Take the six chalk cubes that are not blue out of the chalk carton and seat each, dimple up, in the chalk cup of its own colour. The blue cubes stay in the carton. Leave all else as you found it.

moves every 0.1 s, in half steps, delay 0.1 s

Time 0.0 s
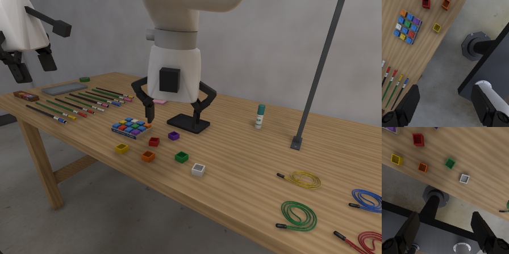C527 R489551352495600506599505489089e502467244 L410532371511599505503505400089e322477298

hold
R509496492 L506506510499492498500
R522490478 L518516527501478497500
R544484460 L535530549501466495500
R562486443 L550540566503462494460
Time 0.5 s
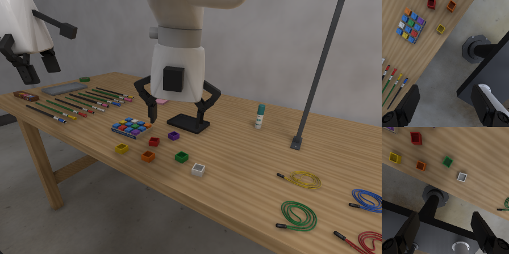C527 R492549350495600506599505489089e502467242 L412534375511599506512505401089e324475299

R575486433 L555552579503460494460
R578490427 L557558582503460494460
R578494427 L555566579502460492460
R579498426 L556572576502460492471
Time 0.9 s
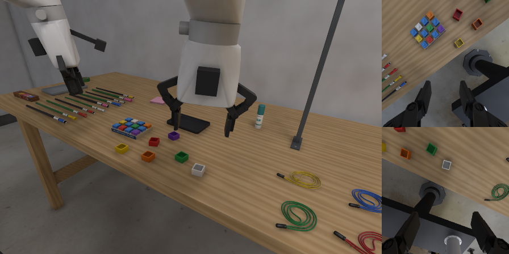C527 R506547336495600507599505489089e501466229 L422544390513599511538505408042e339469306

R579500426 L550580570502460492500
R579502426 L548584570505460493500
R580506428 L544588563505460493500
R580508428 L541594559503460494500
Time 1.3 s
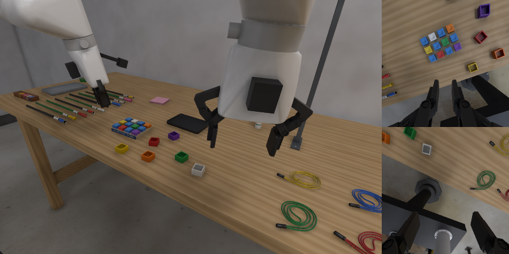C527 R522547322495600506599505489089e499468217 L432560404514598515562504422024e358466316

R572512433 L536590551502460492500
R559512442 L530578543504460491500
R543514459 L522556529505464493500
R529510474 L513538518504470495500
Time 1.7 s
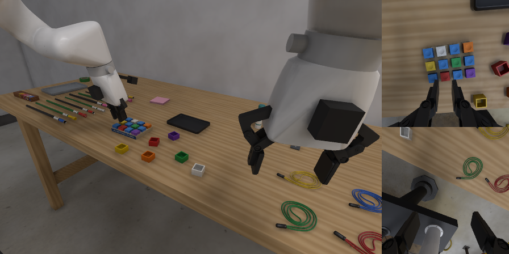C527 R536549309495600506599506489089e497470209 L439576413513597520581501442024e375470325

R514508487 L508518509502482496500
L504508502
hold
R500500500
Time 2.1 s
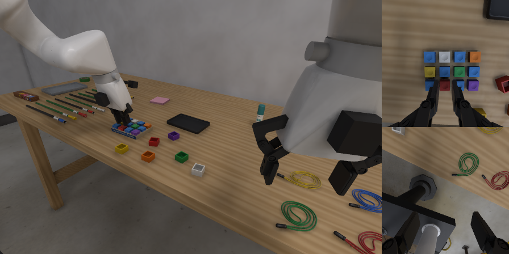C527 R538551307495600506599505489089e497470208 L440580415513597522587500451024e379471328

hold
L500502500
L498510501502500499500
L497518502
L496520500
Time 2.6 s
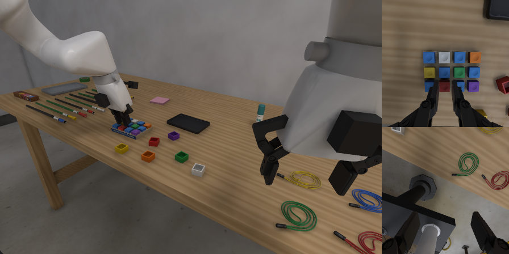C527 R538551307495600506599505489089e497470208 L440581415513596523587500451024e379472328

L500514500
hold
hold
hold
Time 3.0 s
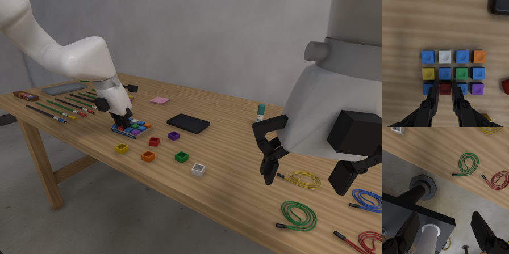C527 R538551307495600506599505489089e497470208 L440584415513596523587500451024e381472329

L500500500500498500490
hold
L500500500500500500500
hold
hold
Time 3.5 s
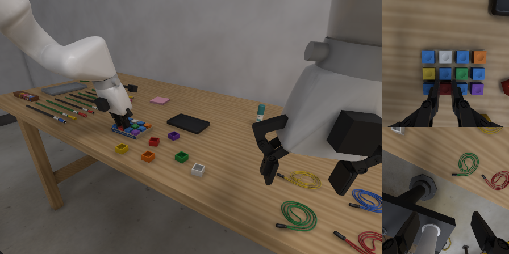C527 R538551307495600506599505489089e497470208 L440584415513596523587500451021e381472329

hold
L500492500500500500490
L500482500
L501468502
L505464497
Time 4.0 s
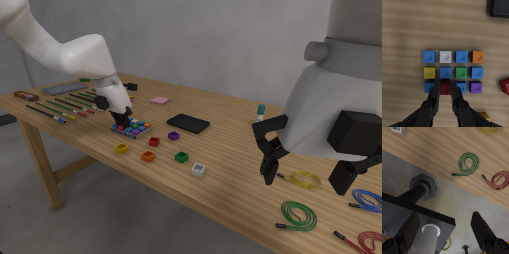C527 R538551307495600506599505489089e497470208 L440582415513596523587500451021e380472328

L522462482499492503500
L544468460497482506500
L569472444496478509500
L577482434494476510500
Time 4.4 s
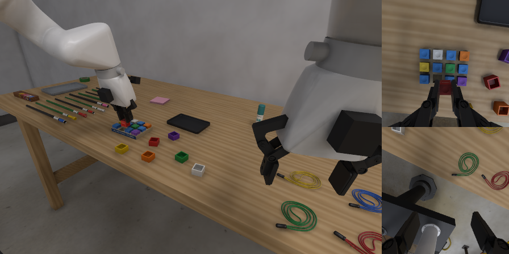C527 R538551307495600506599505489089e497470208 L446575410509597523591501458021e378470326

L583492428496476509500
L583502428496476509500e549516485
L574510436496476509500
L557514451496476509500
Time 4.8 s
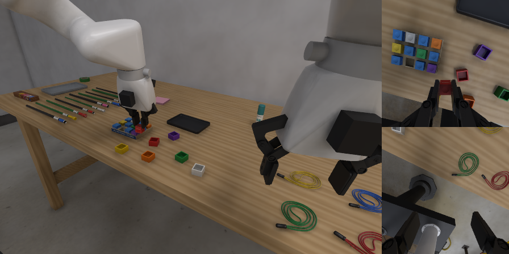C527 R538551307495600506599505489089e497470208 L462574396500598521596506473021e384472323

L538512466495478507500
L525514476496484505500
hold
hold
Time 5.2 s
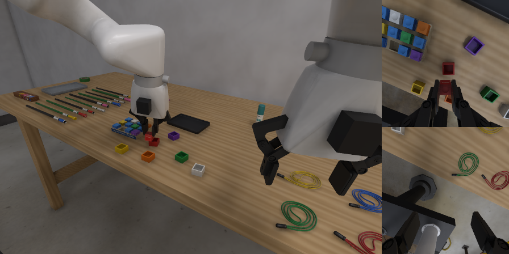C527 R538551307495600506599505489089e497470208 L469576390493598518599510486021e393476322

L500498500500500500500
L500500500
hold
L503504512
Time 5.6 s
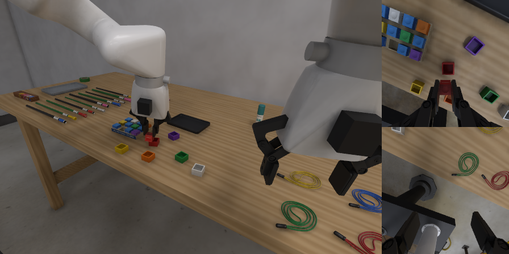C527 R538551307495600506599505489089e497470208 L469576390492598518599510486021e393476322

L505510532
L505516541
L507516533500498500500
L510510517
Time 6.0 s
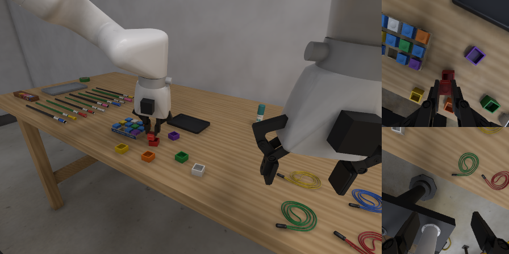C527 R538551307495600506599505489089e497470208 L470578396492598517599510487021e396478324

L511508510
L503512505506500494500
L498514501516500479500
L494516494516500477500
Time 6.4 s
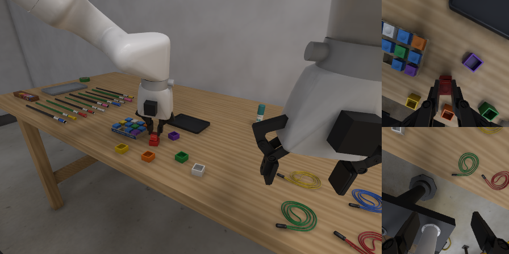C527 R538551307495600506599505489089e497470208 L471581398494598520599508488021e398480325

L495514496512500484500
L501512497
hold
hold
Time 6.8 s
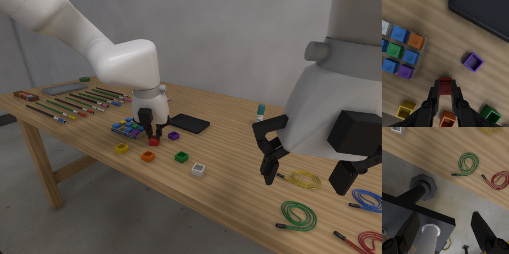C527 R538551307495600506599505489089e497470208 L471583397503596527599500488021e395477323

hold
L500500500500500500514
hold
hold
hold
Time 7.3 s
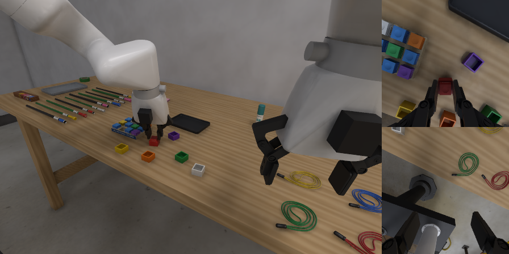C527 R538551307495600506599505489089e497470208 L471583397504596527599500488034e395477323

hold
hold
L499486503
L498472508500502500489
L482466517500512500500
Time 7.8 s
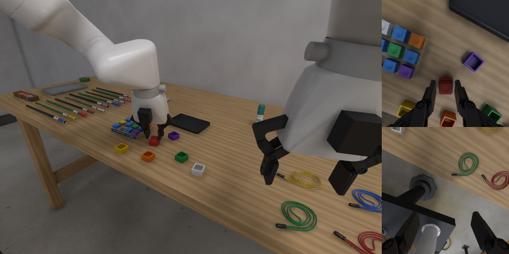C527 R538551307495600506599505489089e497470208 L470582397503596526599500488035e395477323

L461476525500522500500
L440490533498528501500
L438496536500532500500
L440508533500534500500
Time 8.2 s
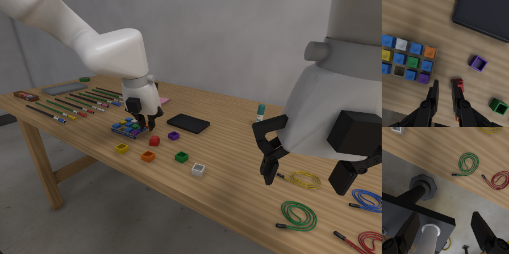C527 R538551307495600506599505489089e497470208 L463577403507596526596500473024e388474324

L449514528500532500500
L469514518500526500500
L483512510500520500500
L493508504
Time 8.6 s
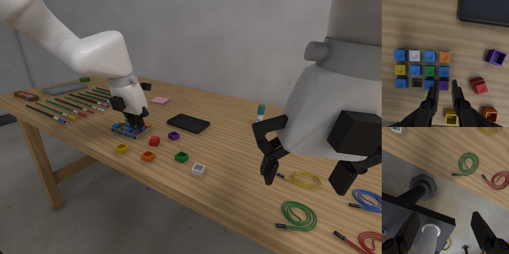C527 R538551307495600506599505489089e497470208 L454580407512596524589500454024e383472326

L497502502500504500500
hold
L500500500
hold
L500504500
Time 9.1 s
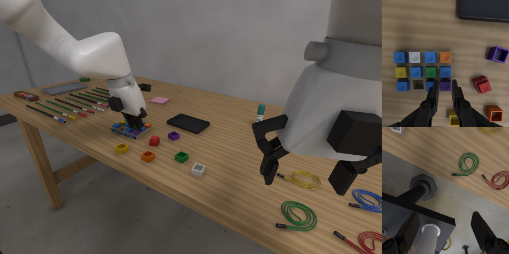C527 R538551307495600506599505489089e497470208 L453580408513596523587500451024e383472327

L500512500
L499518498
L499518498
L500510500
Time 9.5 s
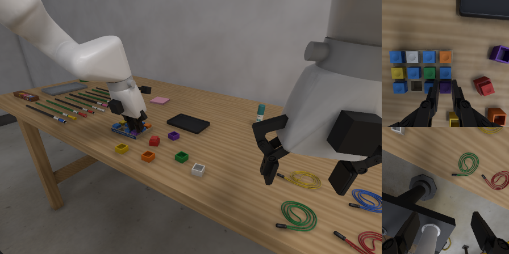C527 R538551307495600506599505489089e497470208 L453583407513596523587500451024e384473327

hold
L500504500
hold
L500500500500500500490
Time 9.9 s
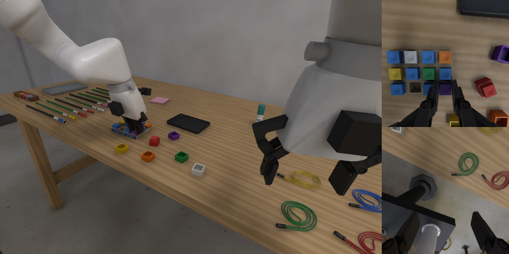C527 R538551307495600506599505489089e497470208 L453584408513596523587500451024e385473328

hold
hold
hold
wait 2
L500492500500500500490
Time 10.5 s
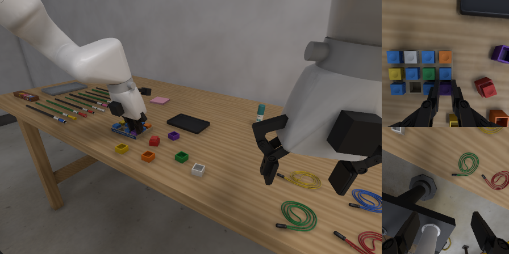C527 R538551307495600506599505489089e497470208 L453584408513596523587500451021e385473328

L500482500
L501468502
L504462500
L529460495500508504500
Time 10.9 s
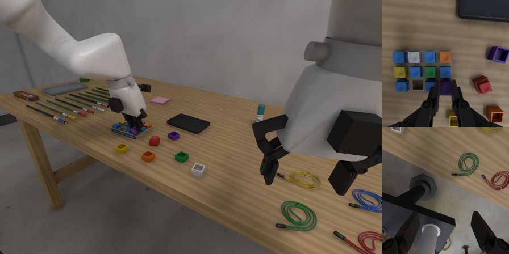C527 R538551307495600506599505489089e497470208 L453580408513596523587500451021e383472327

L560464488499516510500
L595474484498522513500
L604488483498524513500
L598504485498524513500
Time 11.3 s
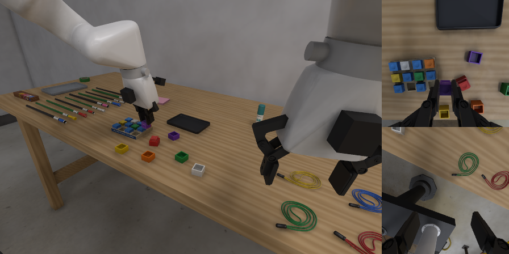C527 R538551307495600506599505489089e497470208 L466573406510597521581505442021e386474327

L581510488498524513500
L553514492499520510500
L531516494500514507500
hold
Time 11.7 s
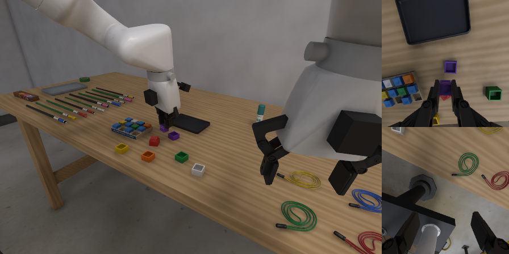C527 R538551307495600506599505489089e497470208 L480576403504598519571510430021e397481330

L506504499500504500500
hold
hold
hold
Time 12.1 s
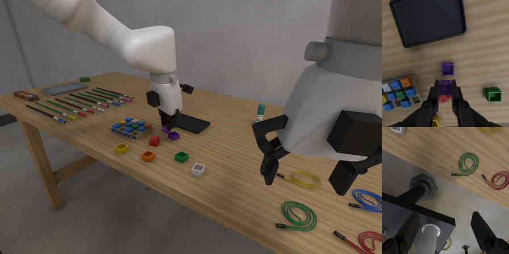C527 R538551307495600506599505489089e497470208 L481576403504598519569511428021e399482331

L515506514
L530512527
L532516527
L521514516
L517508506
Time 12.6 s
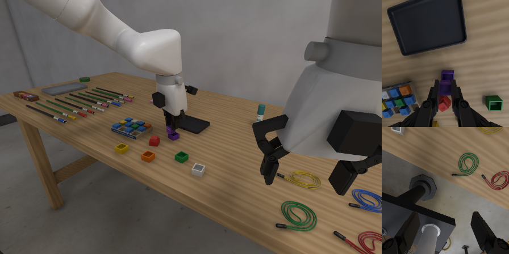C527 R538551307495600506599505489089e497470208 L485579407504598519569511429021e403486334

L512512500501500497500
L503514501500500484500
L494512501499500470500
L488516503499498475500
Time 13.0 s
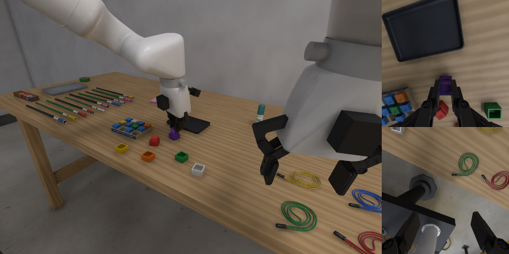C527 R538551307495600506599505489089e497470208 L488581408508598519569508428021e404487335

L494514501e494492497
L502510496
hold
hold
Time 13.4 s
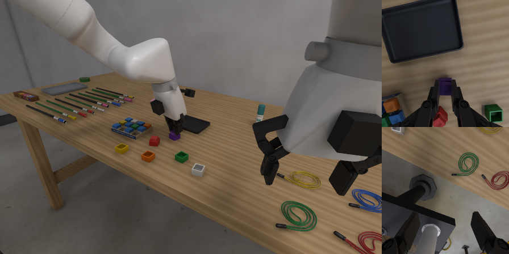C527 R538551307495600506599505489089e497470208 L487583407519596519570500429021e401485334

hold
hold
hold
L500500500500500500514
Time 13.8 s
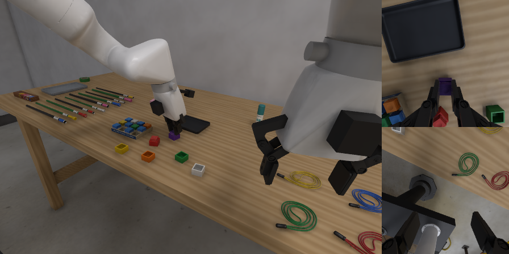C527 R538551307495600506599505489089e497470208 L487584408518596519570501429021e401485334

hold
hold
hold
hold
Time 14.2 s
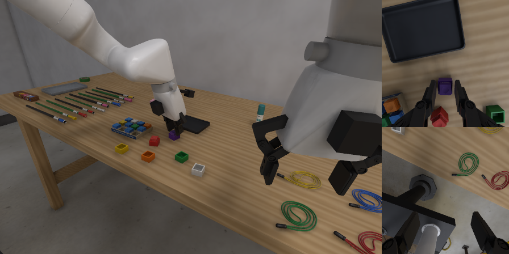C527 R538551307495600506599505489089e497470208 L487584408518596519570501429035e401485334

hold
L494486494
L483472491500500500489
L461464504502496499500
L436472521500490500500
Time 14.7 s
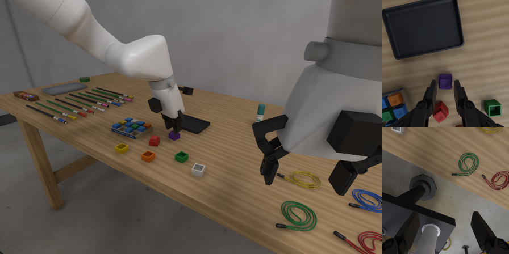C527 R538551307495600506599505489089e497470208 L485580407519596519570501429027e399483333

L410484536498486501500
L400486542499484498500
L395494543500484500500
L391500543500484500500
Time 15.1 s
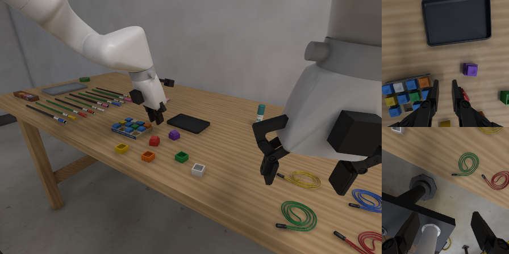C527 R538551307495600506599505489089e497470208 L467577413517596521577500436024e391477332

L392504545500486500500
L395510543498486501500
L408516537498484501500
L428516528500486500500
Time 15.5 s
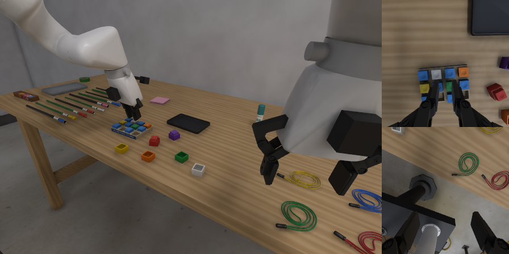C527 R538551307495600506599505489089e497470208 L446578422514596522583500444024e383474332

L451514519500488500500
L470512515500490500500
L485508506
hold
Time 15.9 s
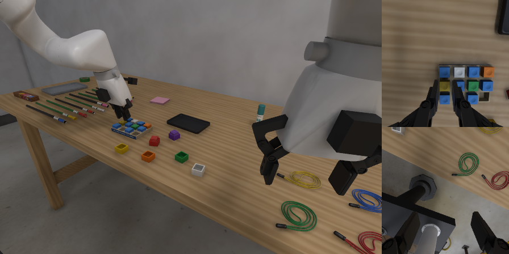C527 R538551307495600506599505489089e497470208 L437580426513596523587500451024e381474333

hold
hold
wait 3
L503500501
hold
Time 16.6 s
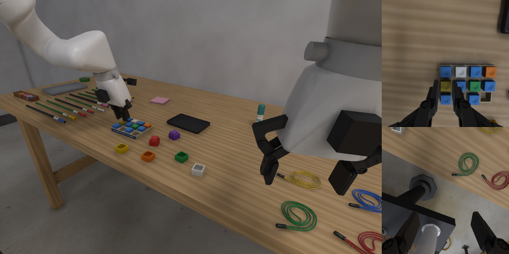C527 R538551307495600506599505489089e497470208 L437581426513596523587500451024e381474333

hold
hold
L500506500
L499514498
L499518498
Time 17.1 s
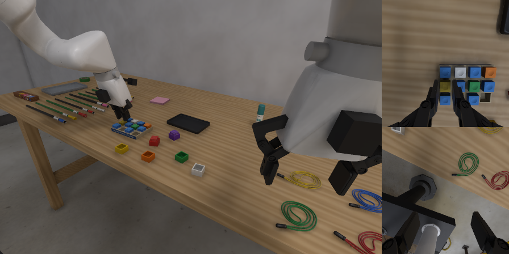C527 R538551307495600506599505489089e497470208 L437581426513596523587500451024e381474333

L499516498
hold
L500506500
hold
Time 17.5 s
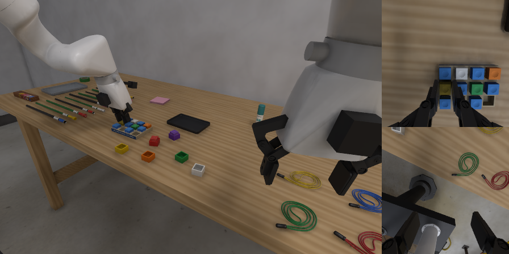C527 R538551307495600506599505489089e497470208 L437584425513596523587500451024e383474334

L500500500500500500490
hold
hold
hold
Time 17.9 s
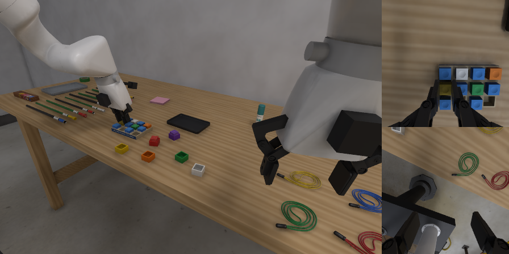C527 R538551307495600506599505489089e497470208 L437584425513596523587500451022e383474334

hold
hold
L500500500500500500490
hold
hold
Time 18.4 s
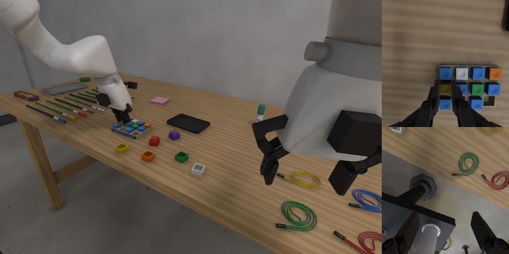C527 R538551307495600506599505489089e497470208 L437584425513596523587500451021e383474334

L498500501
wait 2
L500500500
hold
L500496500
L500488500
L500476500
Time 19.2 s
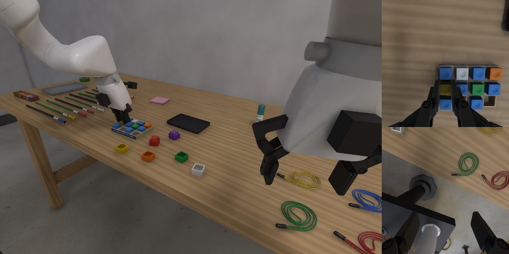C527 R538551307495600506599505489089e497470208 L437584425513596523587500451021e382474334

L500466500
L503464485499500503500
L506466459500500504500
L511474428497500506500
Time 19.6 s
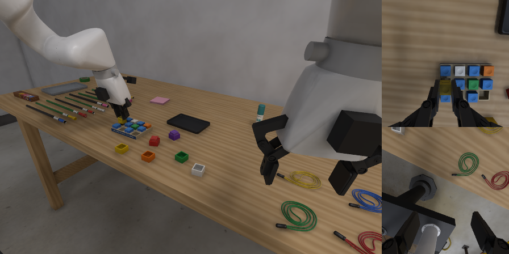C527 R538551307495600506599505489089e497470208 L437578425513596523587500451021e380473332

L511478412498500508500
L512484402498500508500
L516492396498502508500
L516498396496502509500
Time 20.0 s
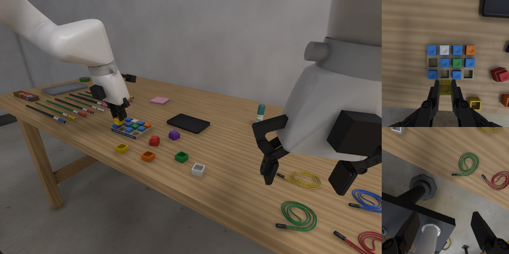C527 R538551307495600506599505489089e497470208 L439573409508597522587504451021e373469324

L515502399496500509500
L515508406498500508500
L512512417498500508500
L509512439497500506500
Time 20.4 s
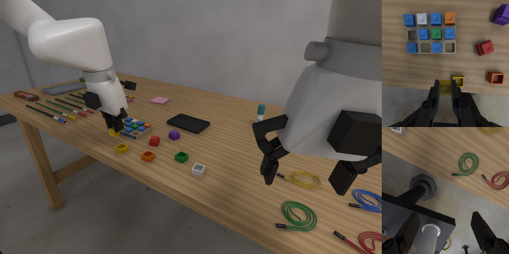C527 R538551307495600506599505489089e497470208 L442574389503598521587508451021e366467318

L506512462497500506500
L501510481
hold
hold
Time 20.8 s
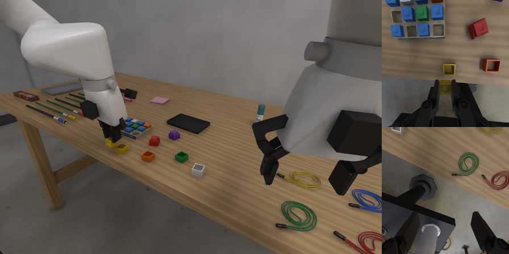C527 R538551307495600506599505489089e497470208 L443576380499598520586511450021e366467317

hold
L513508518
L522516534
L525520534
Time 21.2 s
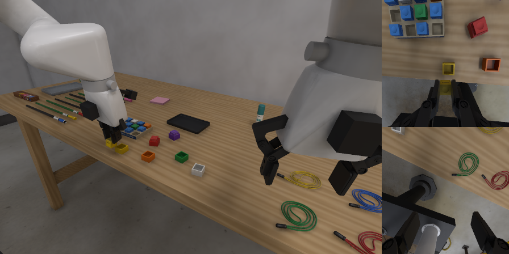C527 R538551307495600506599505489089e497470208 L444576380499598520586511450021e367467317

L517514520
L515510510
L510510506501502497500
L503510501504502484500
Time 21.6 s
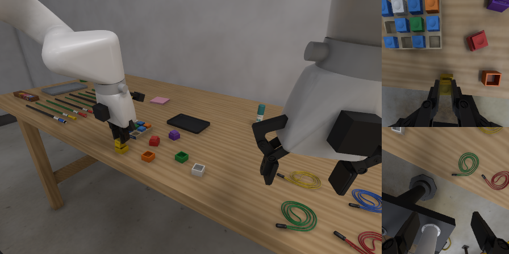C527 R538551307495600506599505489089e497470208 L448580385499598519586511450021e374469320

L492516498507500473500
L490516499506500475500
L497516499504500486500
hold
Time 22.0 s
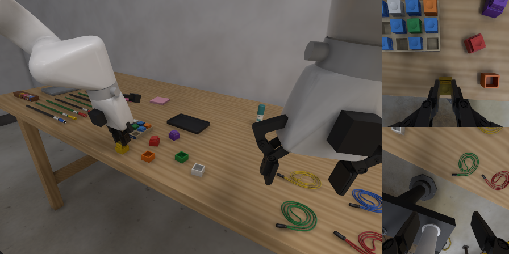C527 R538551307495600506599505489089e497470208 L448582386511597523587502450021e371468320

hold
hold
hold
L500500500500500500514
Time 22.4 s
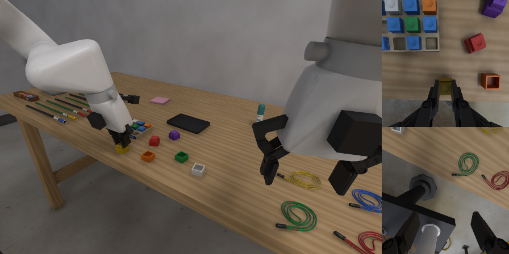C527 R538551307495600506599505489089e497470208 L448583385513596523587500450021e371468320

hold
hold
hold
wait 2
L504486507
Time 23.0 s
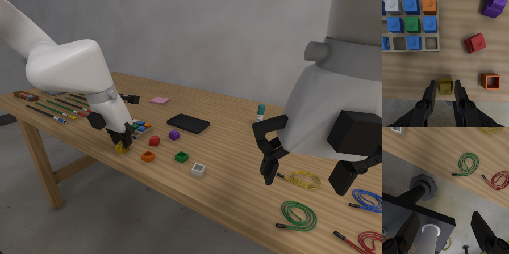C527 R538551307495600506599505489089e497470208 L448583385513596523587500450035e371468320

L507472517500500500489
L510464536
L505472553
L503482572
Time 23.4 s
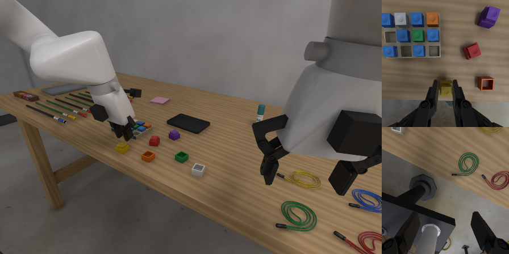C527 R538551307495600506599505489089e497470208 L449578391513596523587500450024e371468320

L503488584
L504500586
L504506586500498500500
L504514574
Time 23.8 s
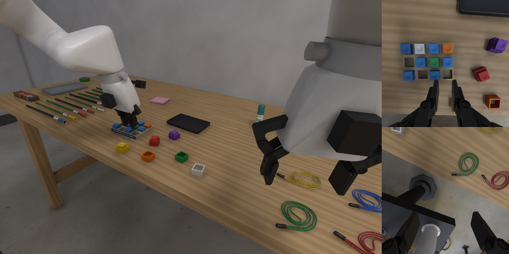C527 R538551307495600506599505489089e497470208 L450577408513597523587500450024e379471327

L503516561e538520526
L503514540
L502512524
L500508512
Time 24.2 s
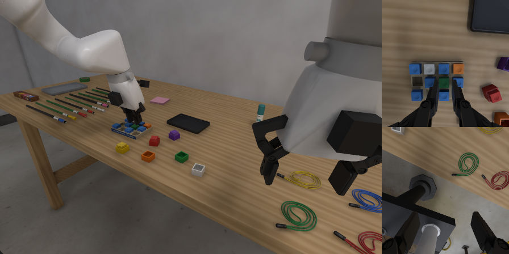C527 R538551307495600506599505489089e497470208 L450580417513597523587500451024e384474330

hold
hold
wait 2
L500506500
L499514498
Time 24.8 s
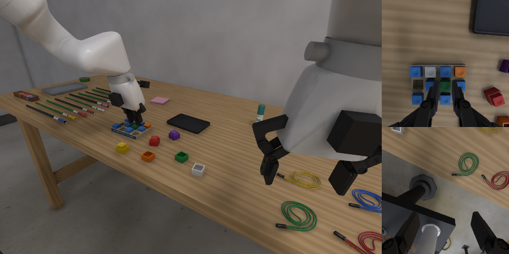C527 R538551307495600506599505489089e497470208 L450580418513596523587500451024e385474331

L499520498
L500516500
L501508502
hold
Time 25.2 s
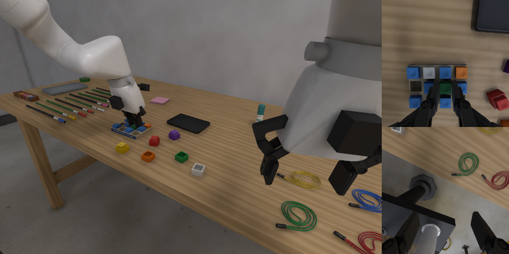C527 R538551307495600506599505489089e497470208 L450583418513596523587500451024e386475332

hold
L500500500500500500490
hold
hold
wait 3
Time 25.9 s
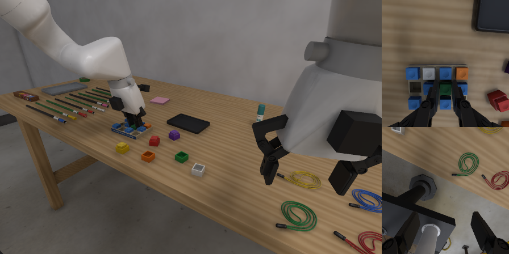C527 R538551307495600506599505489089e497470208 L450584418513596523587500451021e386475332

hold
hold
L500492500500500500490
L500482500
L500468500
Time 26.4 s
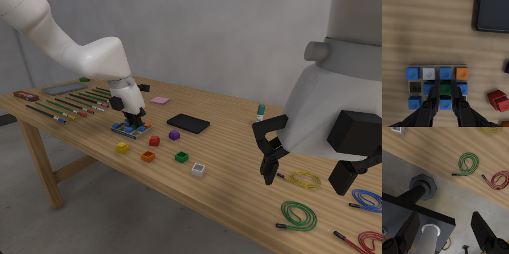C527 R538551307495600506599505489089e497470208 L450584418513596523587500451021e386475332

L504464495
L521464476499502503500
L540472453499504505500
L559478431500506507500
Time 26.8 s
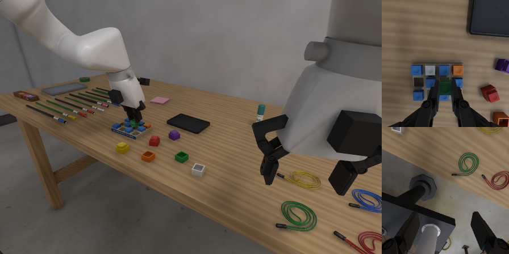C527 R538551307495600506599505489089e497470208 L451577417513596523587500451021e383473330

L565484421500508507500
L571486415500508507500
L572490416498508508500
L572496414497506506500
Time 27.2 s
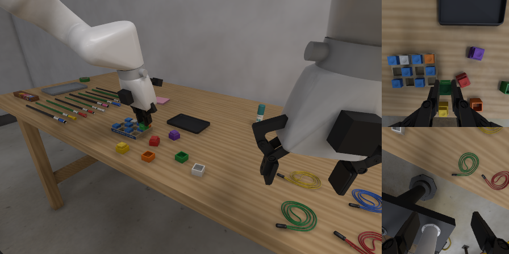C527 R538551307495600506599505489089e497470208 L464573402510597522584504446021e384473326

L572500414497506506500
L571502415499508505500
L572508416500508507500
L561512425500508507500
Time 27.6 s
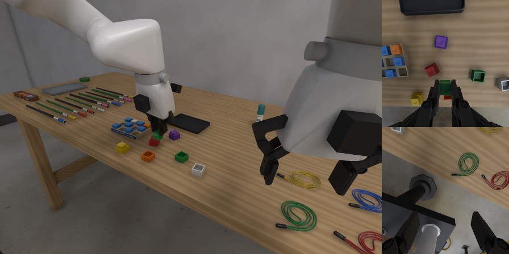C527 R538551307495600506599505489089e497470208 L478573385506598520581507442021e389474323

L551512440500508507500
L532510460499506505500
L519510477498504504500
L508506490
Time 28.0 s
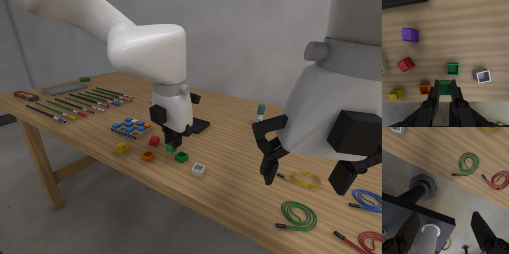C527 R538551307495600506599505489089e497470208 L489575372502598520578510438021e396477321

hold
hold
hold
L514508515
L526516529
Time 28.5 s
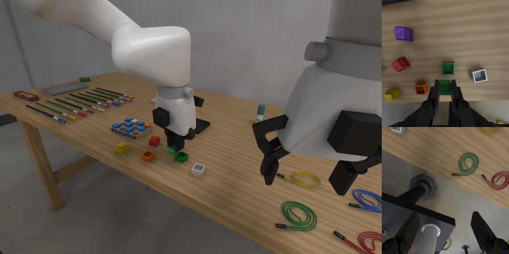C527 R538551307495600506599505489089e497470208 L490576371502598519577510438021e397478321

L527520531501500502500
L522514517
L517508506
L511510503500500496500
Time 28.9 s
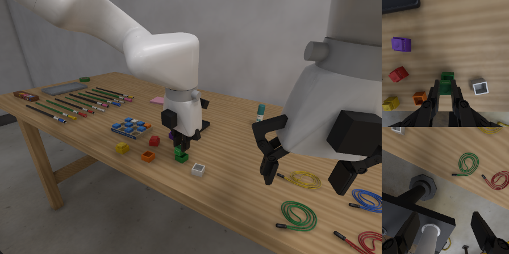C527 R538551307495600506599505489089e497470208 L495579376502598519577511437021e403483324

L501514502502500483500
L494512501503500470500
L490516499504500475500
L495516499
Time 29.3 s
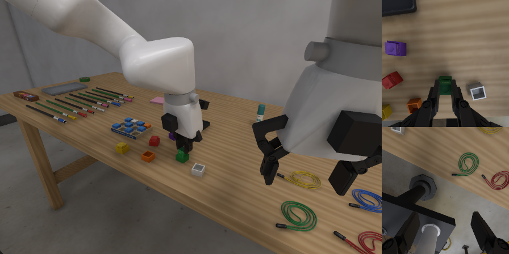C527 R538551307495600506599505489089e497470208 L495581376511597520578504438021e400481324

hold
hold
hold
L500500500
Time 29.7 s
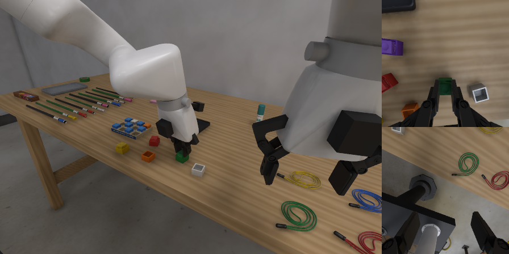C527 R538551307495600506599505489089e497470208 L495583376516596521578501438021e399480324

hold
L500500500500500500514
hold
hold
hold
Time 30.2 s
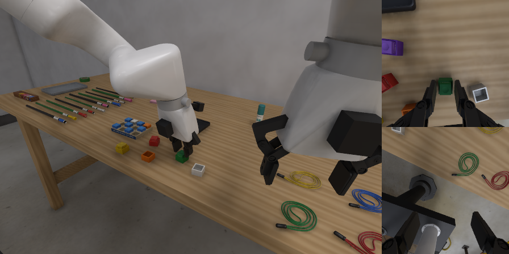C527 R538551307495600506599505489089e497470208 L495583376516596521578500438035e399480324

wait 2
L502486503
L502474511
L487466529500498500500
L460476547500496500500
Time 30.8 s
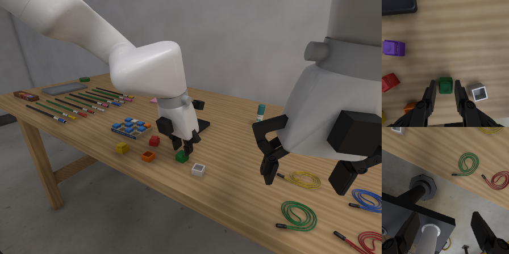C527 R538551307495600506599505489089e497470208 L495581377516596521578500438035e398479324

L437486567500494500500
L430488575499494498489
L429492576498494501500
L426494580500494500500
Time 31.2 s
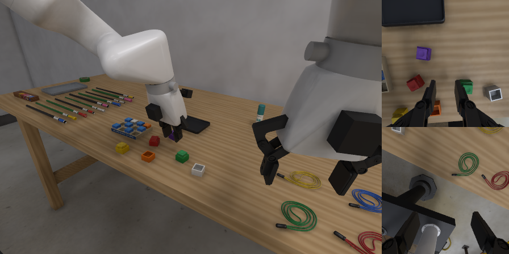C527 R538551307495600506599505489089e497470208 L485577388516596522580500440034e393477326

L426496580500494500500
L425502578500492500500
L428504579
L428506579500494500500
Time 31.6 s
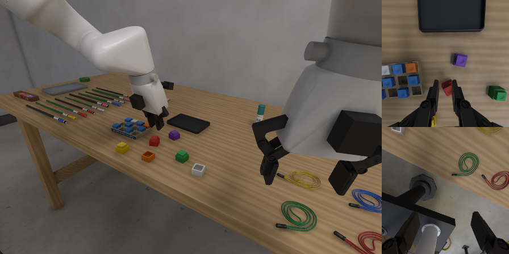C527 R538551307495600506599505489089e497470208 L470576404515596522583500444024e388475329

L426506583500492500500e495504519
L429512576500492500500
L437512567500494500500
L447514556500494500500
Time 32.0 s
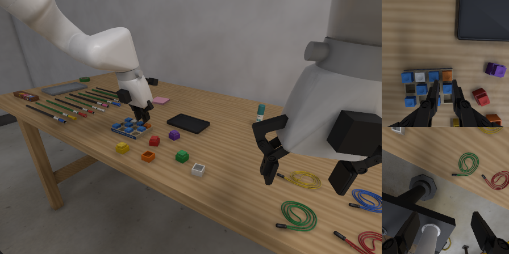C527 R538551307495600506599505489089e497470208 L456578419514596523585500448024e386476333

L466512536500496500500
L481510523500496500500
hold
hold
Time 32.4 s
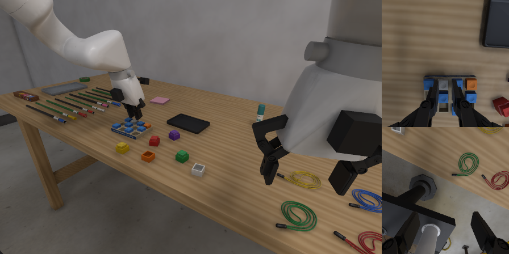C527 R538551307495600506599505489089e497470208 L447580428513597523587500451024e386477337

hold
L500500500
hold
L500504500
L500510500
L500516500
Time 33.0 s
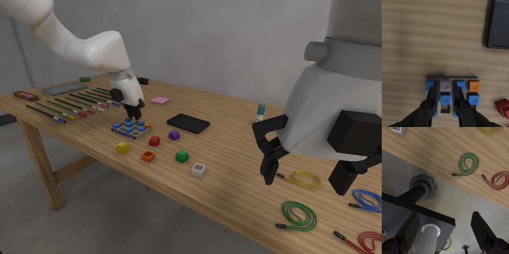C527 R538551307495600506599505489089e497470208 L447581428513596523587500451024e386477337

L500518500
L500512500
L500506500
hold
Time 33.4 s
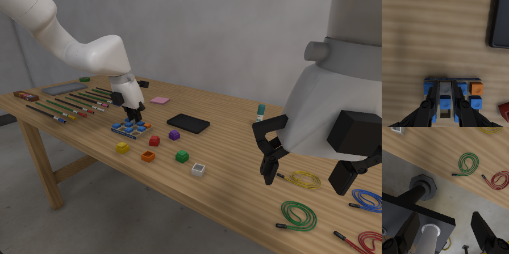C527 R538551307495600506599505489089e497470208 L447584428513597523587500451024e387478338

hold
L500500500500500500490
hold
hold
hold
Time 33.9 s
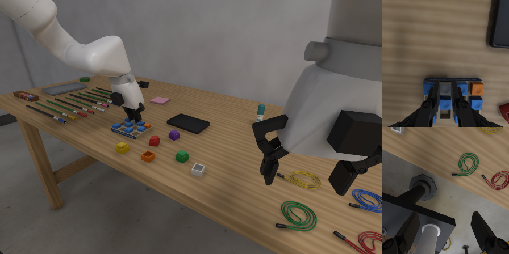C527 R538551307495600506599505489089e497470208 L447584428513597523587500451021e387478338

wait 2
L500492500500500500490
L500482500
L500468500
L502464496
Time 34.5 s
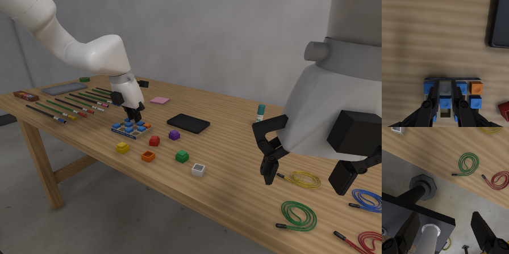C527 R538551307495600506599505489089e497470208 L447582428513596523587500451021e387477337

L518468476
L537476453499498503500
L555484428499496505500
L562486420499496505500
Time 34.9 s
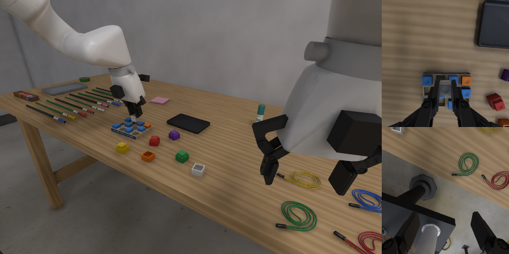C527 R538551307495600506599505489089e497470208 L450576424512597523587500451021e385475334

L563490417499496505500
L564490416499496505500
L566492415499496505500
L565494413498496504500
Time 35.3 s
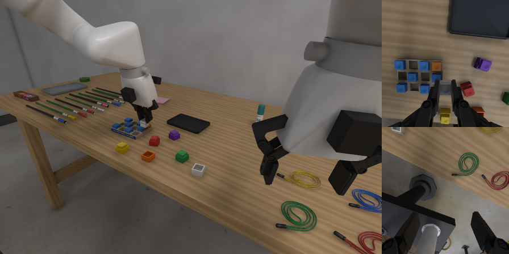C527 R538551307495600506599505489089e497470208 L463574408508597522589503454021e386474328

L565496413498496504500
L567498412499496505500
L566500415499496505500
L566500415499496505500
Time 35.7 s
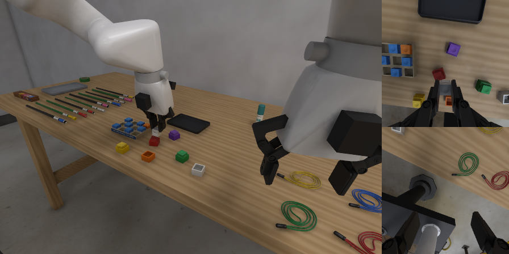C527 R538551307495600506599505489089e497470208 L476573391505598521590505457021e390475324

L565500413498496504500
L565504413499496505500
L566506415500494504500
L564508416500496504500
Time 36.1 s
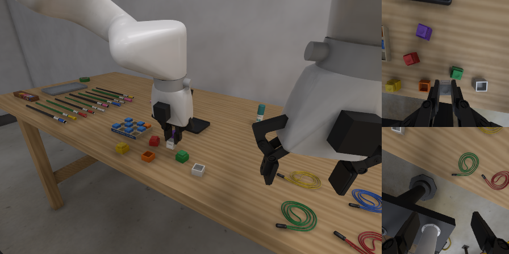C527 R538551307495600506599505489089e497470208 L489573374501598520591507459021e396478321

L556508426499496503500e540526477
L546510441498496504500
L530510460
L519508477499498503500
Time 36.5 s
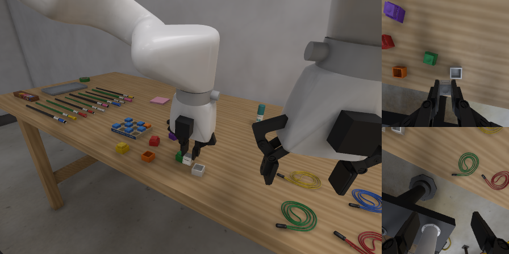C527 R538551307495600506599505489089e497470208 L501575359498598520592510462021e404483317

L508504490498498501500
hold
hold
hold
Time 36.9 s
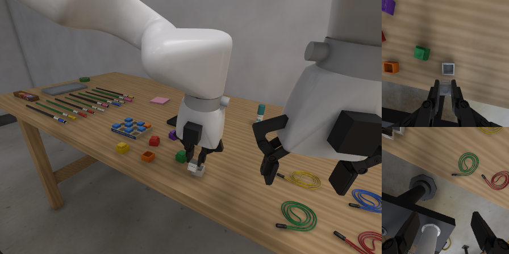C527 R538551307495600506599505489089e497470208 L503576356496598519592511463021e407485317

hold
hold
L508508518
L516516535
L518520538
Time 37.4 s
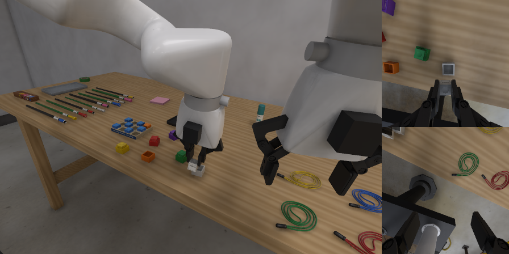C527 R538551307495600506599505489089e497470208 L504576357497598519592510463021e407485317

L516514523
L516508507
L507512505502502496500
L500512504507500484500
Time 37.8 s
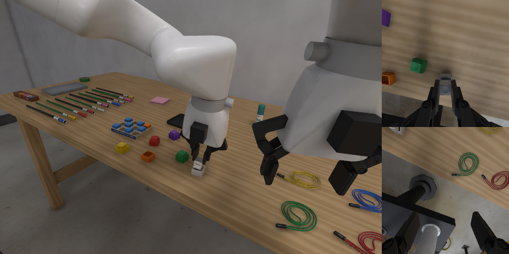C527 R538551307495600506599505489089e497470208 L507580362496598519592511463021e411489320

L496514500512500472500
L493518495510500478500
L495514496
L499508498
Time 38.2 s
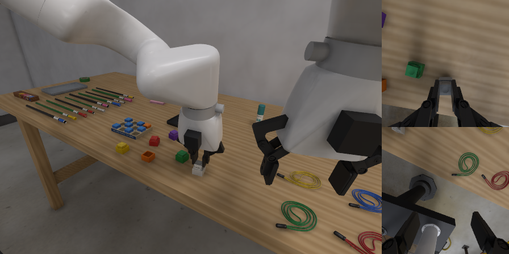C527 R538551307495600506599505489089e497470208 L506582362509597524593501463021e407485318

L498506501500500500500
hold
hold
hold
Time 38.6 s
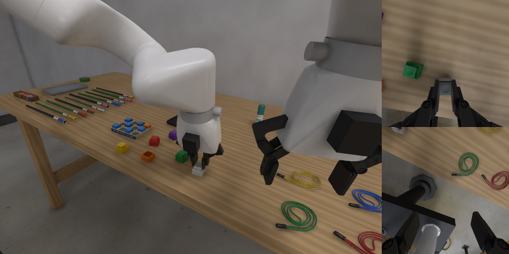C527 R538551307495600506599505489089e497470208 L506583362510596525593500463021e407485318

L500500500500500500514
hold
hold
hold
hold
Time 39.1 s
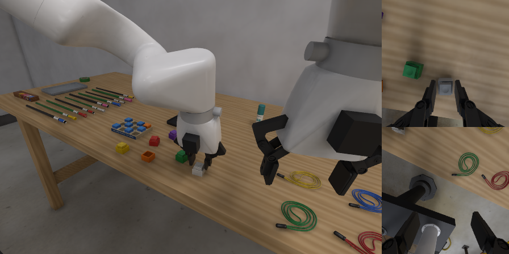C527 R538551307495600506599505489089e497470208 L506583362510596525593500463035e407485318

L500500500
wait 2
L502486508
L502472520
L485466539500502500500
L462476554500504500500
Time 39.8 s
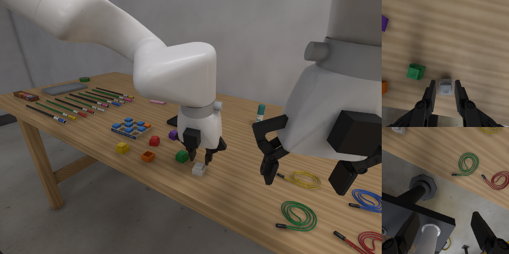C527 R538551307495600506599505489089e497470208 L507580365510596525593500463035e407485318

L442486571500504500500
L435486582500504500489
L430490587500506500500
L429496588500506500500
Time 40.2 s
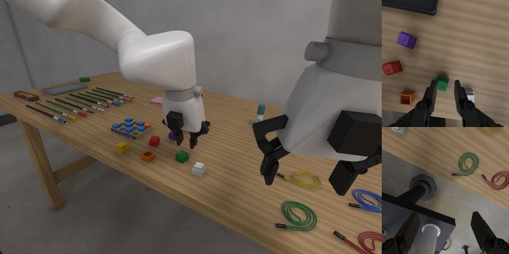C527 R538551307495600506599505489089e497470208 L495577379510596525592500460028e400481321

L428498586500506500500
L428500586500504500500
L427502589500504500500
L429508588500506500500
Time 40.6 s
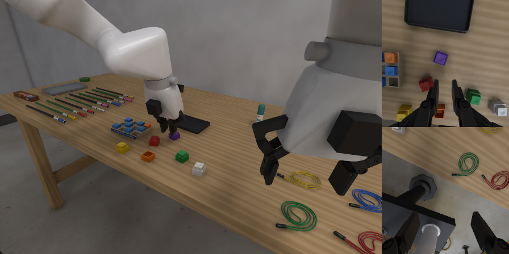C527 R538551307495600506599505489089e497470208 L481576396511596525590500457024e394477326

L431510584500506500500
L431510584500506500500
L438512576
L448514563500504500500
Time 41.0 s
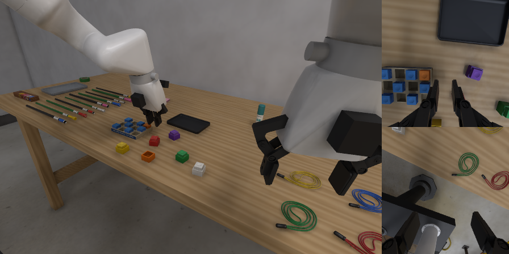C527 R538551307495600506599505489089e497470208 L467578413512596524588501453024e391477331

L469510541499504498500
L480510525500504500500
L491506512
hold
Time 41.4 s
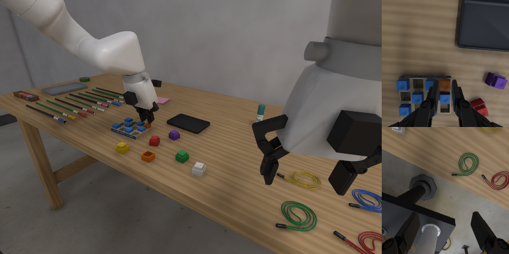C527 R538551307495600506599505489089e497470208 L460580421513596523587500451024e389478336

hold
L500500500
hold
hold
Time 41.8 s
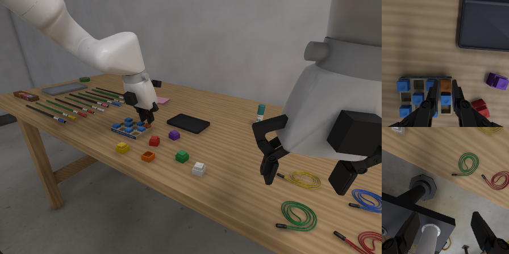C527 R538551307495600506599505489089e497470208 L460580421513596524587501451024e389478336

L500508500
L500514500
L499518498
L502514499
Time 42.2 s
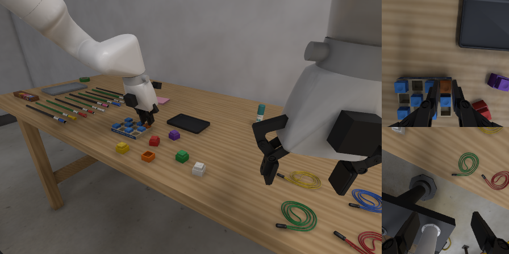C527 R538551307495600506599505489089e497470208 L460582421512596523587501451024e390479336

L502508499
L500506500
hold
L500500500500500500490
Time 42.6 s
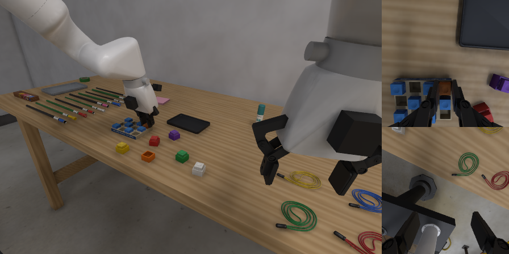C527 R538551307495600506599505489089e497470208 L460584421513596523587501451024e391479337

L500500500
hold
hold
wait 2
L500492500500500500490
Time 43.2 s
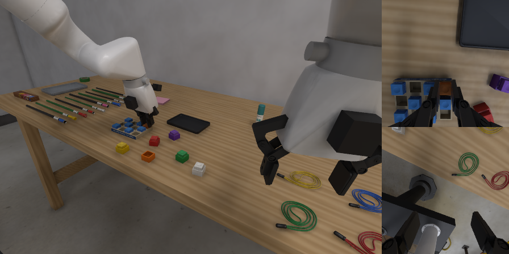C527 R538551307495600506599505489089e497470208 L460584421513596523587501451021e391479337

L500482500
L500468500
L501464495
L503464470498500501500
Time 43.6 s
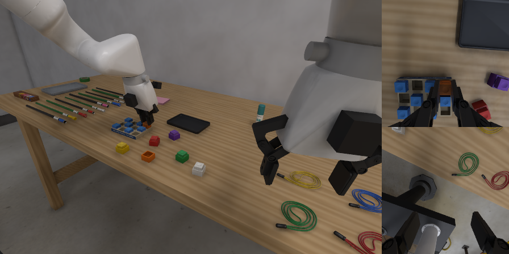C527 R538551307495600506599505489089e497470208 L460581421513596523587501451021e390478336

L506470439499500505500
L510476411498500508500
L511482396498500508500
L510488390498500508500
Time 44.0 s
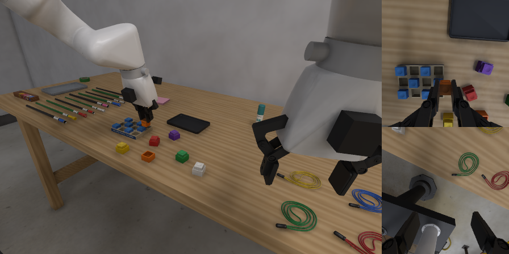C527 R538551307495600506599505489089e497470208 L462574408510597523587503451021e384473328

L511494387498500508500
L512500386496500509500
L512506389496498509500
L510510402496498509500
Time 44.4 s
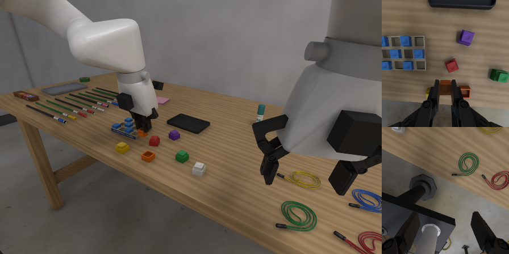C527 R538551307495600506599505489089e497470208 L464573388505598521587506451021e380471322

L507512422498500508500
L504512447497500506500
L502512468499500505500
hold
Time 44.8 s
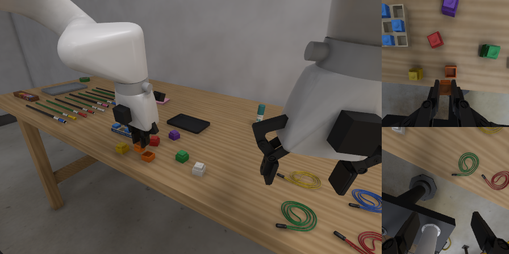C527 R538551307495600506599505489089e497470208 L466575372500598520587510451021e379470319

L501504495
hold
hold
L513508518
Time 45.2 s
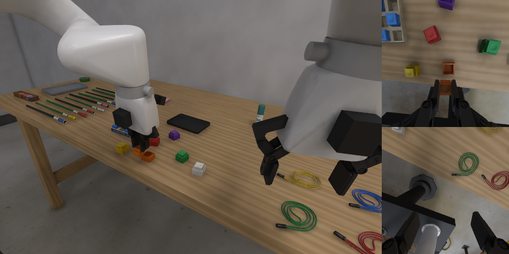C527 R538551307495600506599505489089e497470208 L466576370499598520587511451021e380470319

L522514534
L523518535
L517514520
L515510510
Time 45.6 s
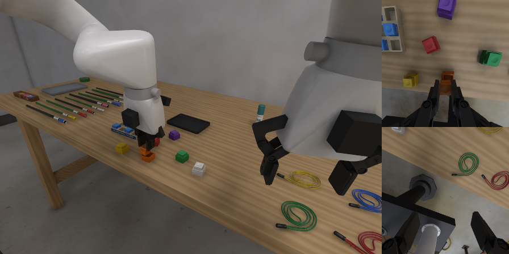C527 R538551307495600506599505489089e497470208 L469579375498598519587511451021e384472321

L510510506501500497500
L501512502504500484500
L495516499509500472500
L489518497506500475500
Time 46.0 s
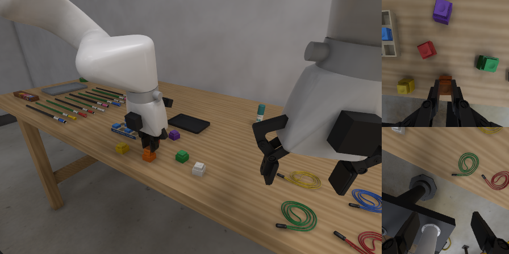C527 R538551307495600506599505489089e497470208 L471581376504598521587507451021e386473322

L496514498
L500508500
L500504500
hold
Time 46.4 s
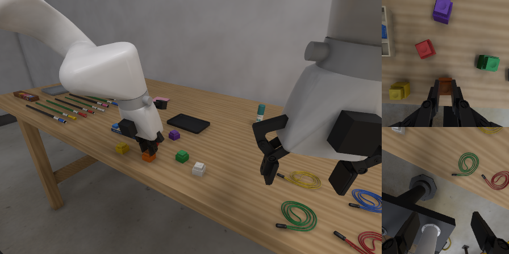C527 R538551307495600506599505489089e497470208 L470583376512596523587500452021e383471321

hold
L500500500500500500514
hold
hold
hold
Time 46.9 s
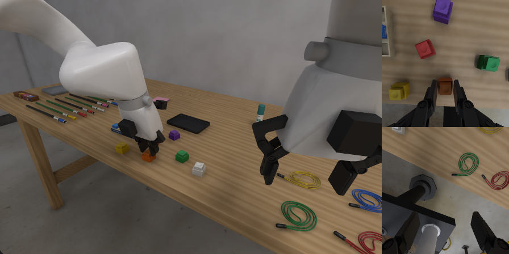C527 R538551307495600506599505489089e497470208 L470583376513596523587500452035e383471321

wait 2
L500488500
L499470498500500500540
L498442497502500499540
L496422493500500500540
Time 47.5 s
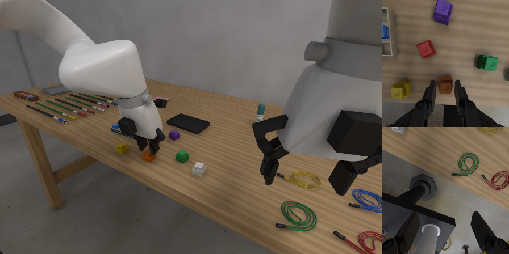C527 R538551307495600506599505489089e497470208 L470581376513596523588500452035e382471321

L494402490500500500540
L495392487500500500527
L493400488
L496422489
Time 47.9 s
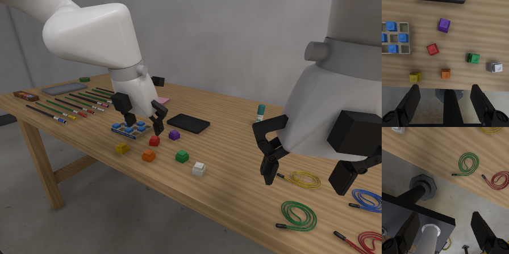C527 R538551307495600506599505489089e497470208 L469561374514596524588500452089e369467316

L496456493
hold
L500498500
hold
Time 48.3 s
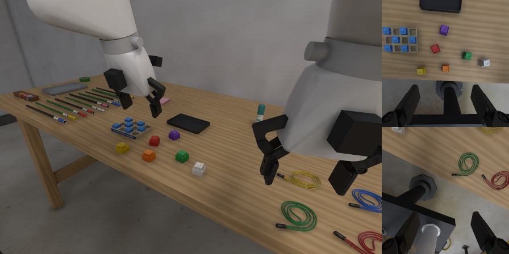C527 R538551307495600506599505489089e497470208 L468553373513596524587500452089e367467315

hold
hold
hold
hold
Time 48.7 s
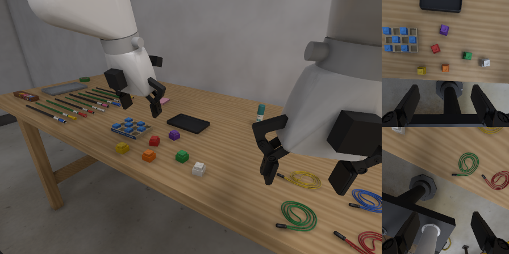C527 R538551307495600506599505489089e497470208 L468553373513596524588500452089e367467315

hold
hold
hold
hold
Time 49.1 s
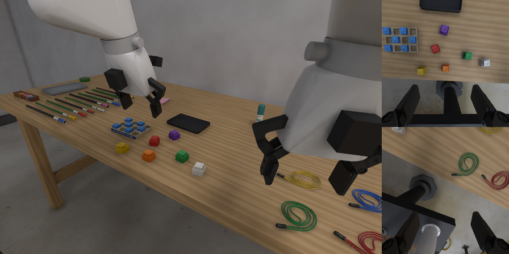C527 R538551307495600506599505489089e497470208 L468553373513596524588500452089e367467315

done
